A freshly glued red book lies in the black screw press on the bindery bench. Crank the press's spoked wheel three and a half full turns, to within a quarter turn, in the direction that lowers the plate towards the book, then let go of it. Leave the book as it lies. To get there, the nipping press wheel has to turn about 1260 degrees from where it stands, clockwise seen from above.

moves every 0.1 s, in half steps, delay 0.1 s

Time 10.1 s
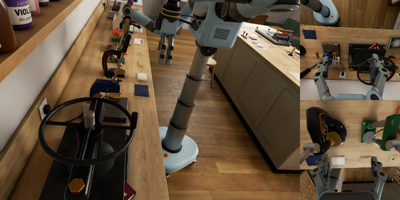C537 R472641603499600500493500600104e548611608 L522579418501600500506500400104e600510410

hold
L495494494498504504500
L487486485495510509500
L479474471493518516500
L470466460489524522500
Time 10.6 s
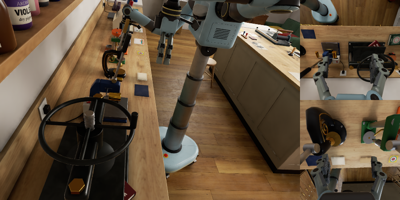C537 R472641603499600500493500600104e548611608 L519576415495600497500497400104e601512409

L466460453488528526500
L463458453485530526500
L463458453485530526500
L463458453484528524500
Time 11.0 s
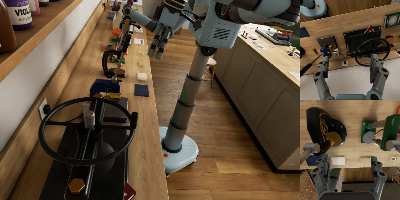C537 R472641603499600500493500600104e548611608 L513569407479597492483488402104e604519407

L463460455481528524500
L463462455479528522500
L460472458479530522500
L455484462482530522500e486566493
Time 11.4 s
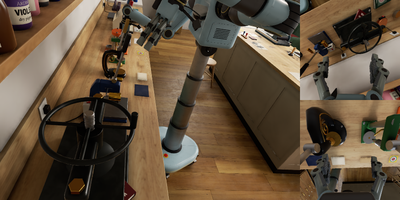C537 R472641603499600500493500600104e548611608 L505561398462591486467473409104e605526406

L449506470484532521500
L446526475484534518500
L448538475482534515500
L453536474479532515500
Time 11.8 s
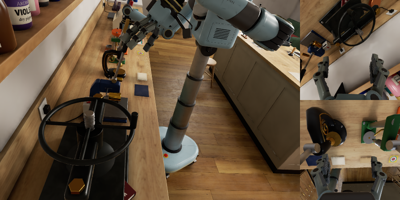C537 R472641603499600500493500600104e548610608 L494565391446583488450457425104e601540405

R501498502 L458532468475528513500
L464528463471526511500
L467526463468526508500
L468526462467524507500
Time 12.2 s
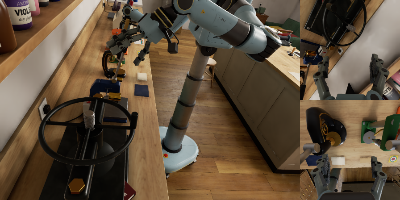C537 R472641603499600500493500600104e548610608 L487571384437576484441440446104e598550406

L468526464465524505500
L469528466466522502460
L470530470463522499460
L470532476465520498460
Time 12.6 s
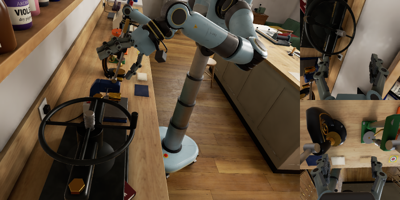C537 R472641603499600500493500600104e548610608 L481576378433571479436430468098e594558407

L468532480463520497460
L468532483464520494460
L467532488465520492460
L467534491465520492460
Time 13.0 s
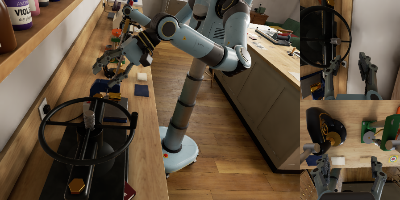C537 R472641603499600500493500600104e548610608 L475582374432568472431428496044e586568412

L466534497465520490463
L466532502465522490500
L464530507466522487500
L462530508466522487500
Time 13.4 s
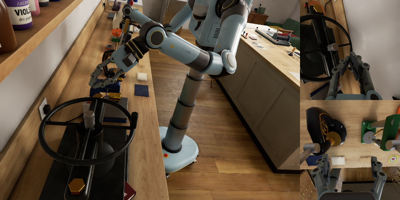C537 R472641603499600500493500600104e548610608 L468589373432565467427435523000e578576417

L462528513467520486500
L461526519469520484500
L461522525469522484500
L460522528469522484500
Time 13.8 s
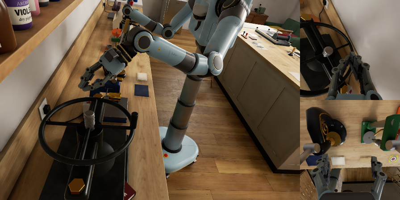C537 R472641603499600500493500600104e548610608 L459595377434565463427453549000e567582426

L466520525473520486500
L473514520478516489500
L483510511486510493500
L494504505
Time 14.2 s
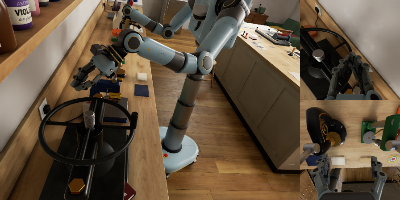C537 R472641603499600500493500600104e548610608 L453599381434564460430468564000e561585432

hold
L503498500500500500500
hold
L499508498
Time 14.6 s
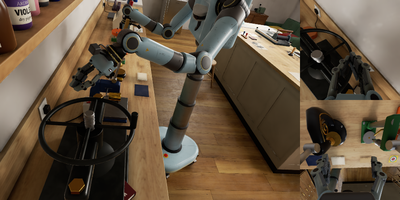C537 R472641603499600500493500600104e548610608 L453599381434564460430469564000e561585432

L491542486498500504500
L481582474495500507500
L478608467495500507500
L486602477
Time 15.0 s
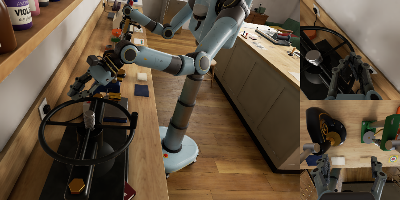C537 R472641603499600500493500600104e548610608 L449612377432561459431468565000e559587435

L526562507500498500500
L568524538500498497500
L599500538502500496500
L607500523503502495500
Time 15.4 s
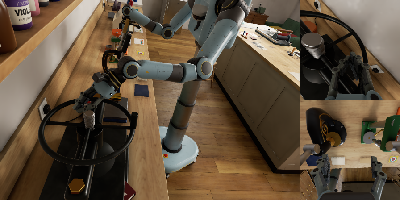C537 R472641603499600500493500600104e548610608 L457620380433562458430468565000e566592434

L607504494505500493500
L603510474
L593508449505500496500
L579506429
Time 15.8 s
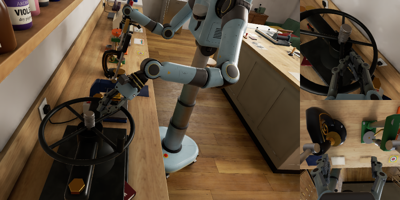C537 R472641603499600500493500600104e548610608 L477620378434564459430469564000e589589422

L558504410
L536502400500500500500
L511502395498498501500
L494500399497498503500
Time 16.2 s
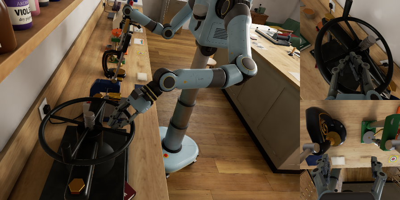C537 R472641603499600500493500600104e548610608 L486621358435564460430469565000e596578414

L480498420
L472490445497498503500
L450462468498498504500
R501500502 L428434485497498505500
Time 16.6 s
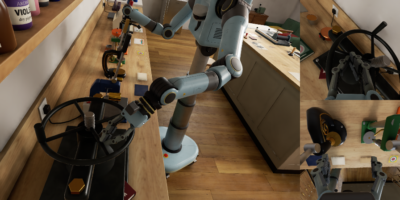C537 R472641603499600500493500600104e548611608 L481618346433563460431468565000e581579418

L406426500
L398438515495500504500
L394460536
L397484554497498503500
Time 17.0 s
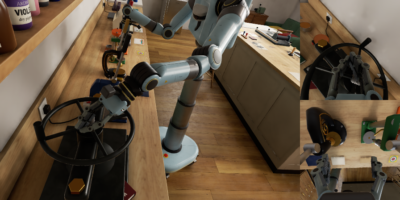C537 R472641603499600500493500600104e548610608 L461607348432560459432467566000e560572425

L407510572497498503500
L421534581
L446566576
L470578567
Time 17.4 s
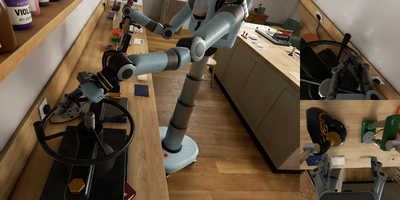C537 R472641603499600500493500600104e548610608 L445613363431559458432468565000e548573435

L503558560502500499500
L529520559
L546500558503500497500
R504498502 L567498559505502496500
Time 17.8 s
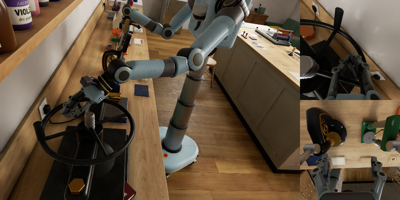C537 R472641603499600500493500600104e548610608 L448621373432560457431468565000e554584437

L589498551503502495500
L612504535505502493500
L620506507505500493500
L615504472
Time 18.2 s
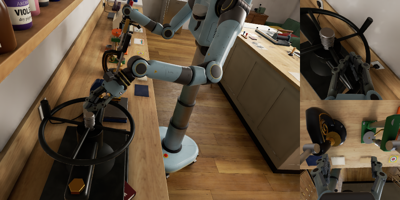C537 R472641603499600500493500600104e548610608 L468620381434563459430469564000e582592427

L603504446
L583504418503502497500
L562502399
L533498387500500500500
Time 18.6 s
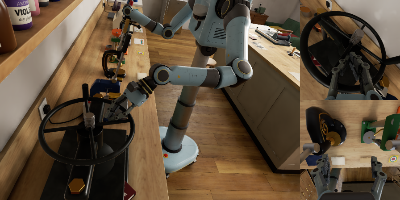C537 R472641603499600500493500600104e548610608 L484620368434564461431469565000e597579415

L508498384498498501500
L486498402497498503500
L478498427
L482496460498498501500
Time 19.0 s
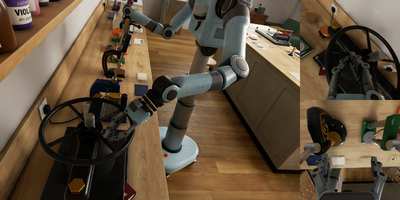C537 R472641603499600500493500600104e548611608 L485621350434563460431468565000e591579416

L493496485498498501500
L500498497
hold
hold
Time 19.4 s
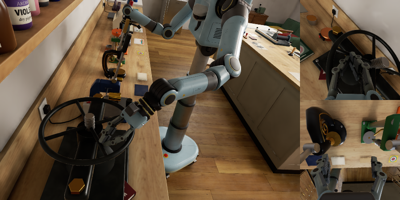C537 R472641603499600500493500600104e548611608 L483621346433563460431468565000e584580417

L500498500
hold
L501496502
hold
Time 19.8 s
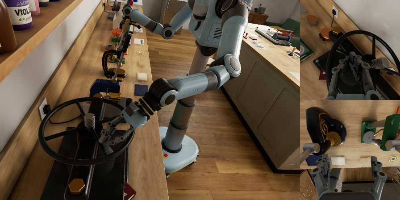C537 R472641603499600500493500600104e548611608 L483621346434563459431468565000e584580417

hold
hold
L466466497498500501500
L432434494498500504500
L403420499498500504500
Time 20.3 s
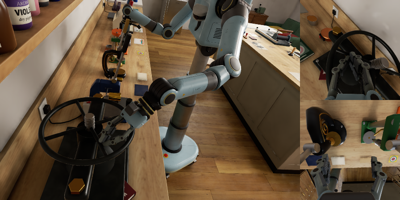C537 R472641603499600500493500600104e548611608 L479616346433562459431468565000e577578419

L398436512497500503500
L395460533497498503500
L398482553498498504500
L407510572498500504500
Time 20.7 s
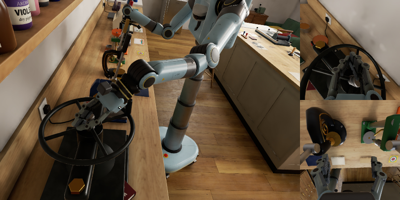C537 R472641603499600500493500600104e548611608 L462606348432560458431468565000e560572425

L419530580
L442564577
L467578566
L503564560502500499500
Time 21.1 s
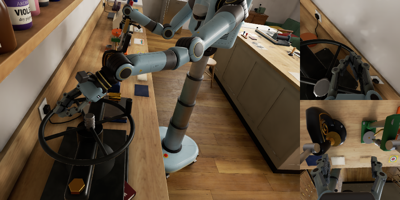C537 R472641603499600500493500600104e548611608 L445612362431559458432467566000e548572434

L529526559502500499500
L548502561502500496500
L568498560503500495500
L589498554503500495500
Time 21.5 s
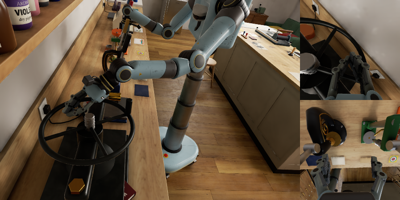C537 R472641603499600500493500600104e548610608 L450620376432560458431468565000e562590435

L611504533505502493500
L620506507505502493500
L616506471
L603506446
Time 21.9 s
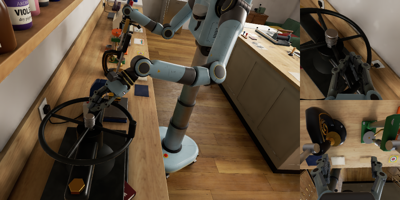C537 R472641603499600500493500600104e548610608 L471620381434563459430469564000e588590423

L583504418503500497500
L563502401
L533500387
L508500384498498501500
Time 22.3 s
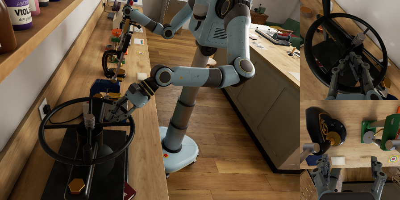C537 R472641603499600500493500600104e548610608 L486620365434564461430468565000e597578414

L486500402
L477496425497498503500
L456470456497498503500
L434438477495500504500
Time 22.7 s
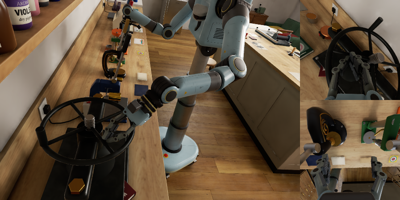C537 R472641603499600500493500600104e548611608 L484621348434563460431468564000e587580417

L412422495495500504500
L401430506495498504500
L394454528498498504500
L393476547498500504500
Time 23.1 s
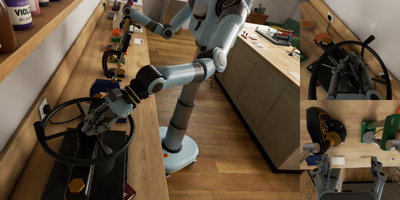C537 R472641603499600500493500600104e548611608 L468609346432561459431468565000e567575422

L403502568497500503500
L417522579
L440554578
L462578568
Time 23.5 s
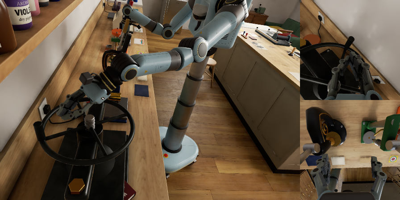C537 R472641603499600500493500600104e548611608 L447609360431559458432467565000e549572434

L496570561
L523532559502500499500
L543504561503500497500
L564496559505500496500
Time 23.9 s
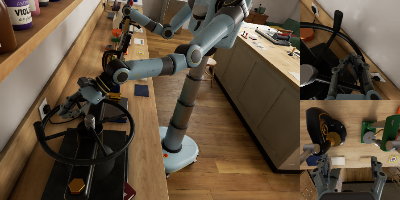C537 R472641603499600500493500600104e548610608 L447620372432560458431468565000e557586436

L586498556503502495500
L607502538505502493500
L620504513505502493500
L617504478
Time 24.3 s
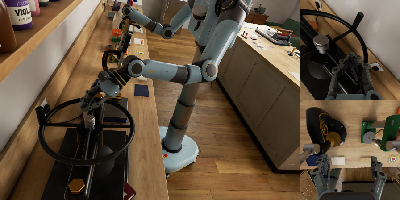C537 R472641603499600500493500600104e548610608 L464620381434563459430468564000e580593427

L607504450503500495500
L587504423
L566502404
L539500390500500500500
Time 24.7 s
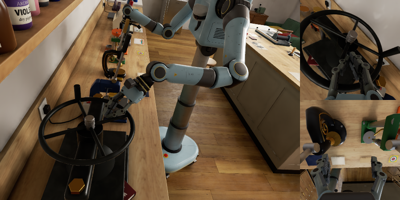C537 R472641603499600500493500600104e548610608 L481620373435564460430469564000e595583417

L514498385498500501500
L491498396497498503500
L479494419
L482498453
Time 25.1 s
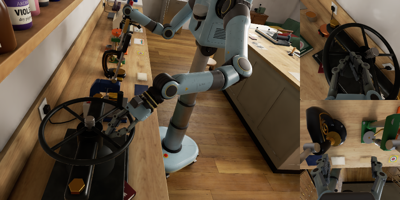C537 R472641603499600500493500600104e548611608 L485621350434564460430468564000e588580416

L492496481498500501500
hold
hold
hold
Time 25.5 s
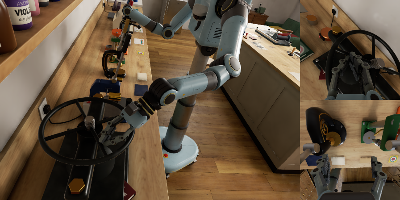C537 R472641603499600500493500600104e548611608 L483620346434563460431468565000e584580417

L500498500
hold
L479478499498500501500
L446446495498500504500
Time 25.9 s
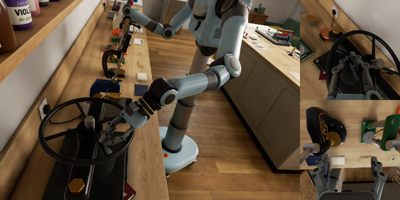C537 R472641603499600500493500600104e548611608 L483620346434563459431469565000e583580418

L417426496
L401430506498498504500
L397450526
L395474546497500503500
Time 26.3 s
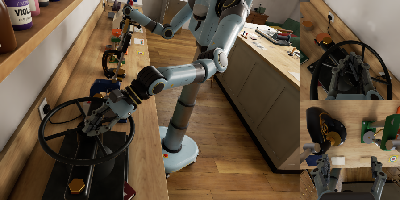C537 R472641603499600500493500600104e548611608 L469609346432561459431467565000e568575422

L403500565497500503500
L413524577
L435552578
L456578573
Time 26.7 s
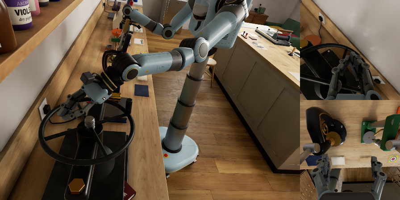C537 R472641603499600500493500600104e548611608 L450608357431559458432467565000e551571431

L490574563
L519540560502500499500
L540508561503500497500
L558498561
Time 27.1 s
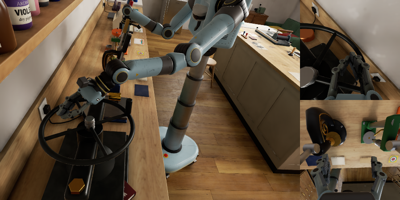C537 R472641603499600500493500600104e548610608 L446620372432560458431468565000e556586437

L581500557503502495500
L603504542505502493500
L618504517505502493500
L619506487503500495500
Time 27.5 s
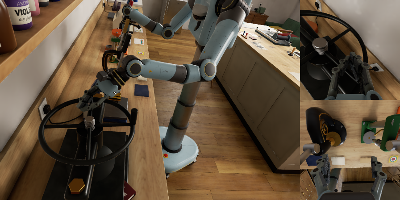C537 R472641603499600500493500600104e548610608 L463620381434562459430468564000e579593428

L609506456503500495500
L592504429
L570504406
L546500392502500499500
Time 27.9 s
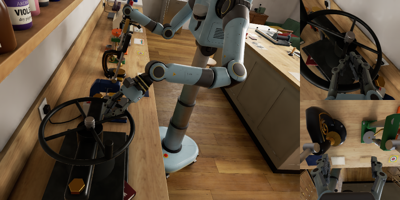C537 R472641603499600500493500600104e548610608 L481620374435564460430469564000e595584418

L518500384500500500500
L496498392498498501500
L479496416498498504500
L465482446495498504500
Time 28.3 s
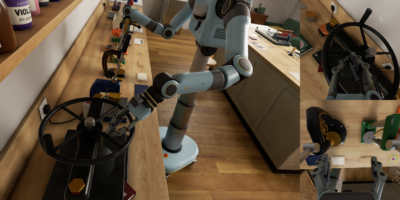C537 R472641603499600500493500600104e548611608 L485621351434564460430468564000e588579416

L443450472495500504500
L420428488495500504500
L403426502497498505500
L396444519
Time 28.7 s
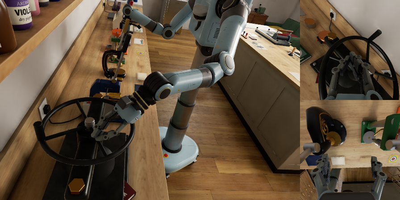C537 R472641603499600500493500600104e548611608 L475613346433562460431468565000e575578419

L395466540497498503500
L401490559497500503500
L412514576497500503500
L429540580
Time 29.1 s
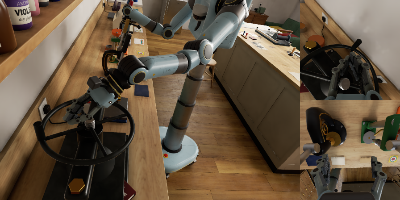C537 R472641603499600500493500600104e548611608 L452607354431560458432467565000e551571431

L452572574
L481576562
L514548558502500499500
L536514559
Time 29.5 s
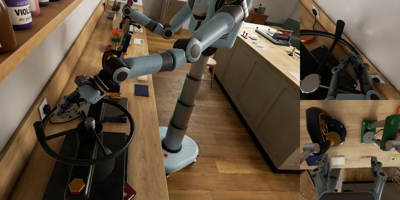C537 R472641603499600500493500600104e548611608 L444618367431559458432467565000e548576437

L555498561502500496500
L577498558503500495500
L599502548505502493500
L616504524505502493500
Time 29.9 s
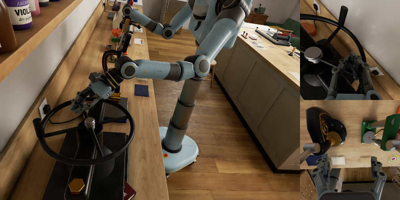C537 R472641603499600500493500600104e548610608 L454620378433561458430468564000e565591435

L619506493505502493500
L610506461
L596504434
L574504410503500497500
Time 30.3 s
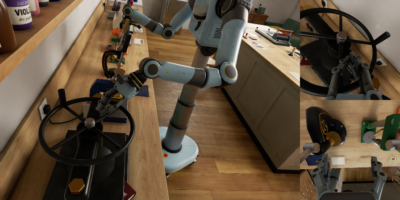C537 R472641603499600500493500600104e548611608 L478620377434564460430469565000e595584418

L551502393
L522500386500498500500
L499498389498498501500
L483498410497498503500
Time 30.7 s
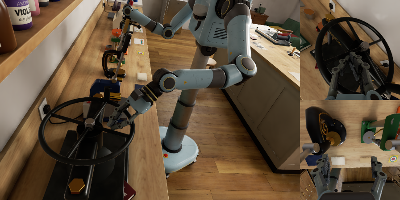C537 R472641603499600500493500600104e548611608 L486621357434564460430469564000e593579415

L480496438
L486496470
hold
L502498499498500501500
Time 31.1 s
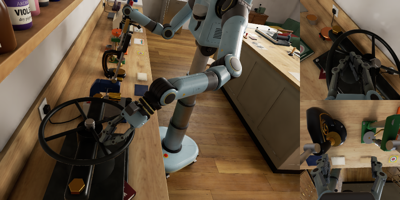C537 R472641603499600500493500600104e548611608 L483620347434563460430468564000e584580417

L502498499
hold
L500496500
L477474498498500501500
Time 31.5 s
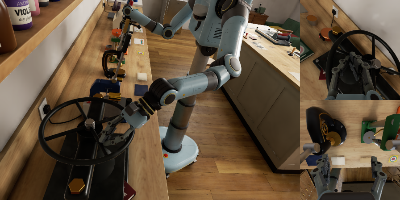C537 R472641603499600500493500600104e548611608 L483620346434563460431468565000e584580417

L442444493
L412426497498498504500
L400432508498498504500
L396454529497500505500
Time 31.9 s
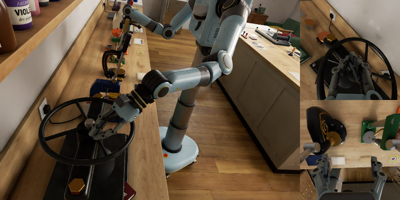C537 R472641603499600500493500600104e548611608 L471610346433561459431468565000e567575422

L398476546
L404504566497500503500
L415524579
L436556579
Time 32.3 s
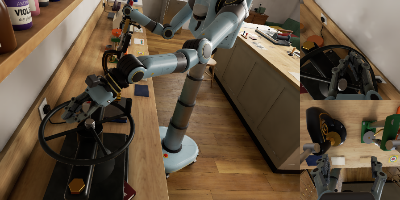C537 R472641603499600500493500600104e548611608 L451607355431559458432467566000e551571431

L459580570
L494572562502500499500
L523536559502500499500
L543506561503500497500
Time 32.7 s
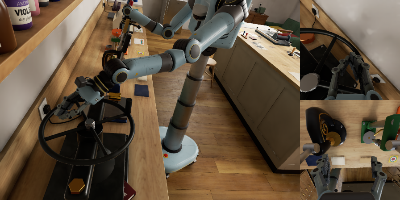C537 R472641603499600500493500600104e548611608 L445620369432560458432467565000e552582437

L561500561502500496500
L584498558503500495500
L607504541505502493500
L621504514505502493500
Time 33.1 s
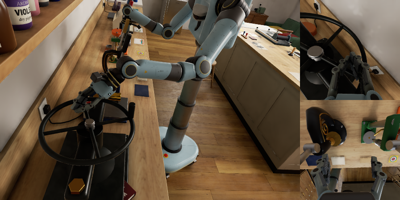C537 R472641603499600500493500600104e548610608 L455620379433561458430468564000e567592434

L618504480
L608504449505500496500
L590504423
L566504401
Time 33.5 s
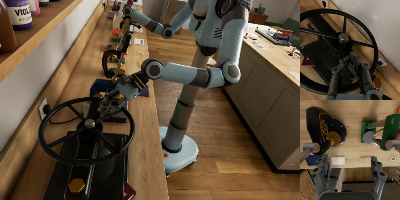C537 R472641603499600500493500600104e548610608 L477620377434564459430469564000e592587420

L539500387500500500500
L511500382498500501500
L488500395497498503500
L476496418497498503500
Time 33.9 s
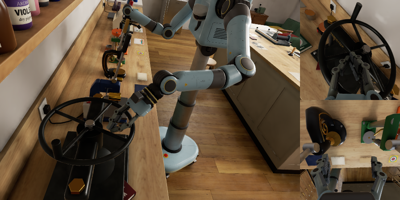C537 R472641603499600500493500600104e548611608 L485621354434564461431468565000e591579416

L480496451
L489494478
hold
hold
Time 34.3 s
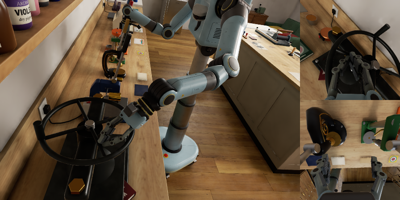C537 R472641603499600500493500600104e548611608 L482620346434563460431468565000e582580418

L500498500498500501500
hold
hold
L511476517
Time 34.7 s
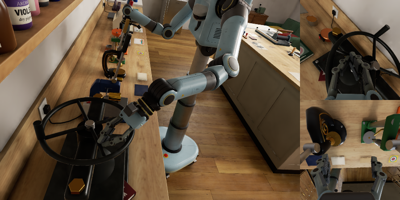C537 R472641603499600500493500600104e548611608 L482620345433563459431468565000e582580418

L524454535502500499500
L538436555502500496500
L543436568
L539446566502500496500
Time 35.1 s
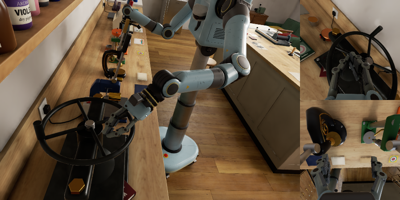C537 R472641603499600500493500600104e548610608 L487611353435563459430469564000e598570411

L531460553
L519476539505502496500
L508490525e496392485
Le492450496
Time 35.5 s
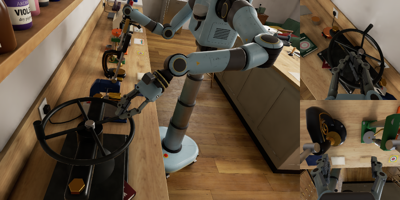C537 R472641603499600500493500600104e548611608 L492604362436565460429470564000e603545405

hold
hold
hold
L501498502
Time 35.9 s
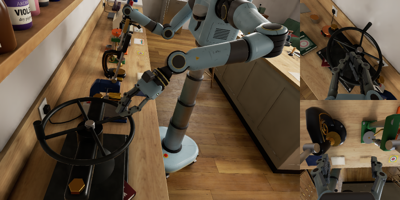C537 R472641603499600500493500600104e548611608 L492604363436565460429469564000e603544405

hold
L500494503500496500540
L502480506502488499540e492474499
L503466513503476497540e474428500
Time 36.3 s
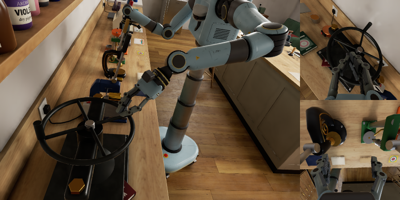C537 R472641603499600500493500600104e548611608 L492604363436566459428469563003e603543405

L502456522503468495540
L500454528503464495540
L500454531505462496540
L501460533505462496540
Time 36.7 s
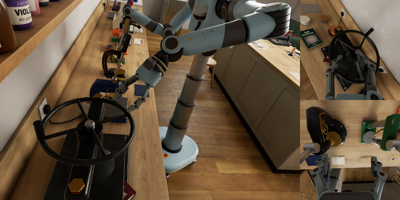C537 R472641603499600500493500600104e548611608 L493595367448568448416470545056e593522407

L504464536506462495540
L502466540506462495500
L501468546506462498500
L501474546506464498500
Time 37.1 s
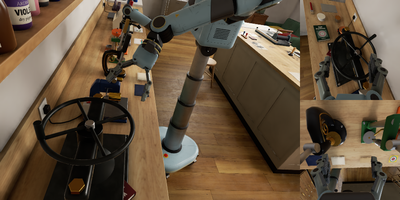C537 R472641603499600500493500600104e548611608 L493589373463571440407471524104e583509413

L503480541506470498500
L501486530503478497500
L501494517502488499500
hold
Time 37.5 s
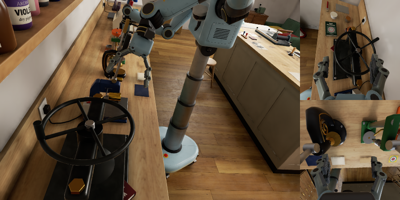C537 R472641603499600500493500600104e548611608 L493585381478573435404472501103e571498423

hold
hold
hold
hold
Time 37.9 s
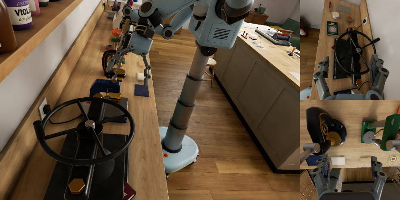C537 R472641603499600500493500600104e548611608 L493585382478573435404472501104e571498423

hold
hold
hold
hold
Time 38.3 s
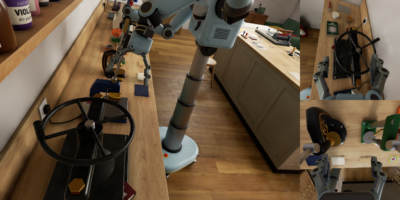C537 R472641603499600500493500600104e548611608 L493585382478573435404472501103e571498423

hold
hold
hold
hold
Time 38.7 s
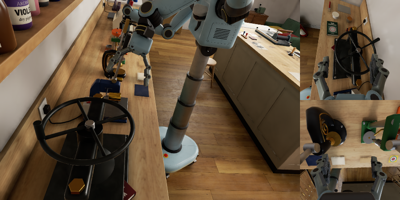C537 R472641603499600500493500600104e548611608 L493585382478573435404472501103e571498423

done
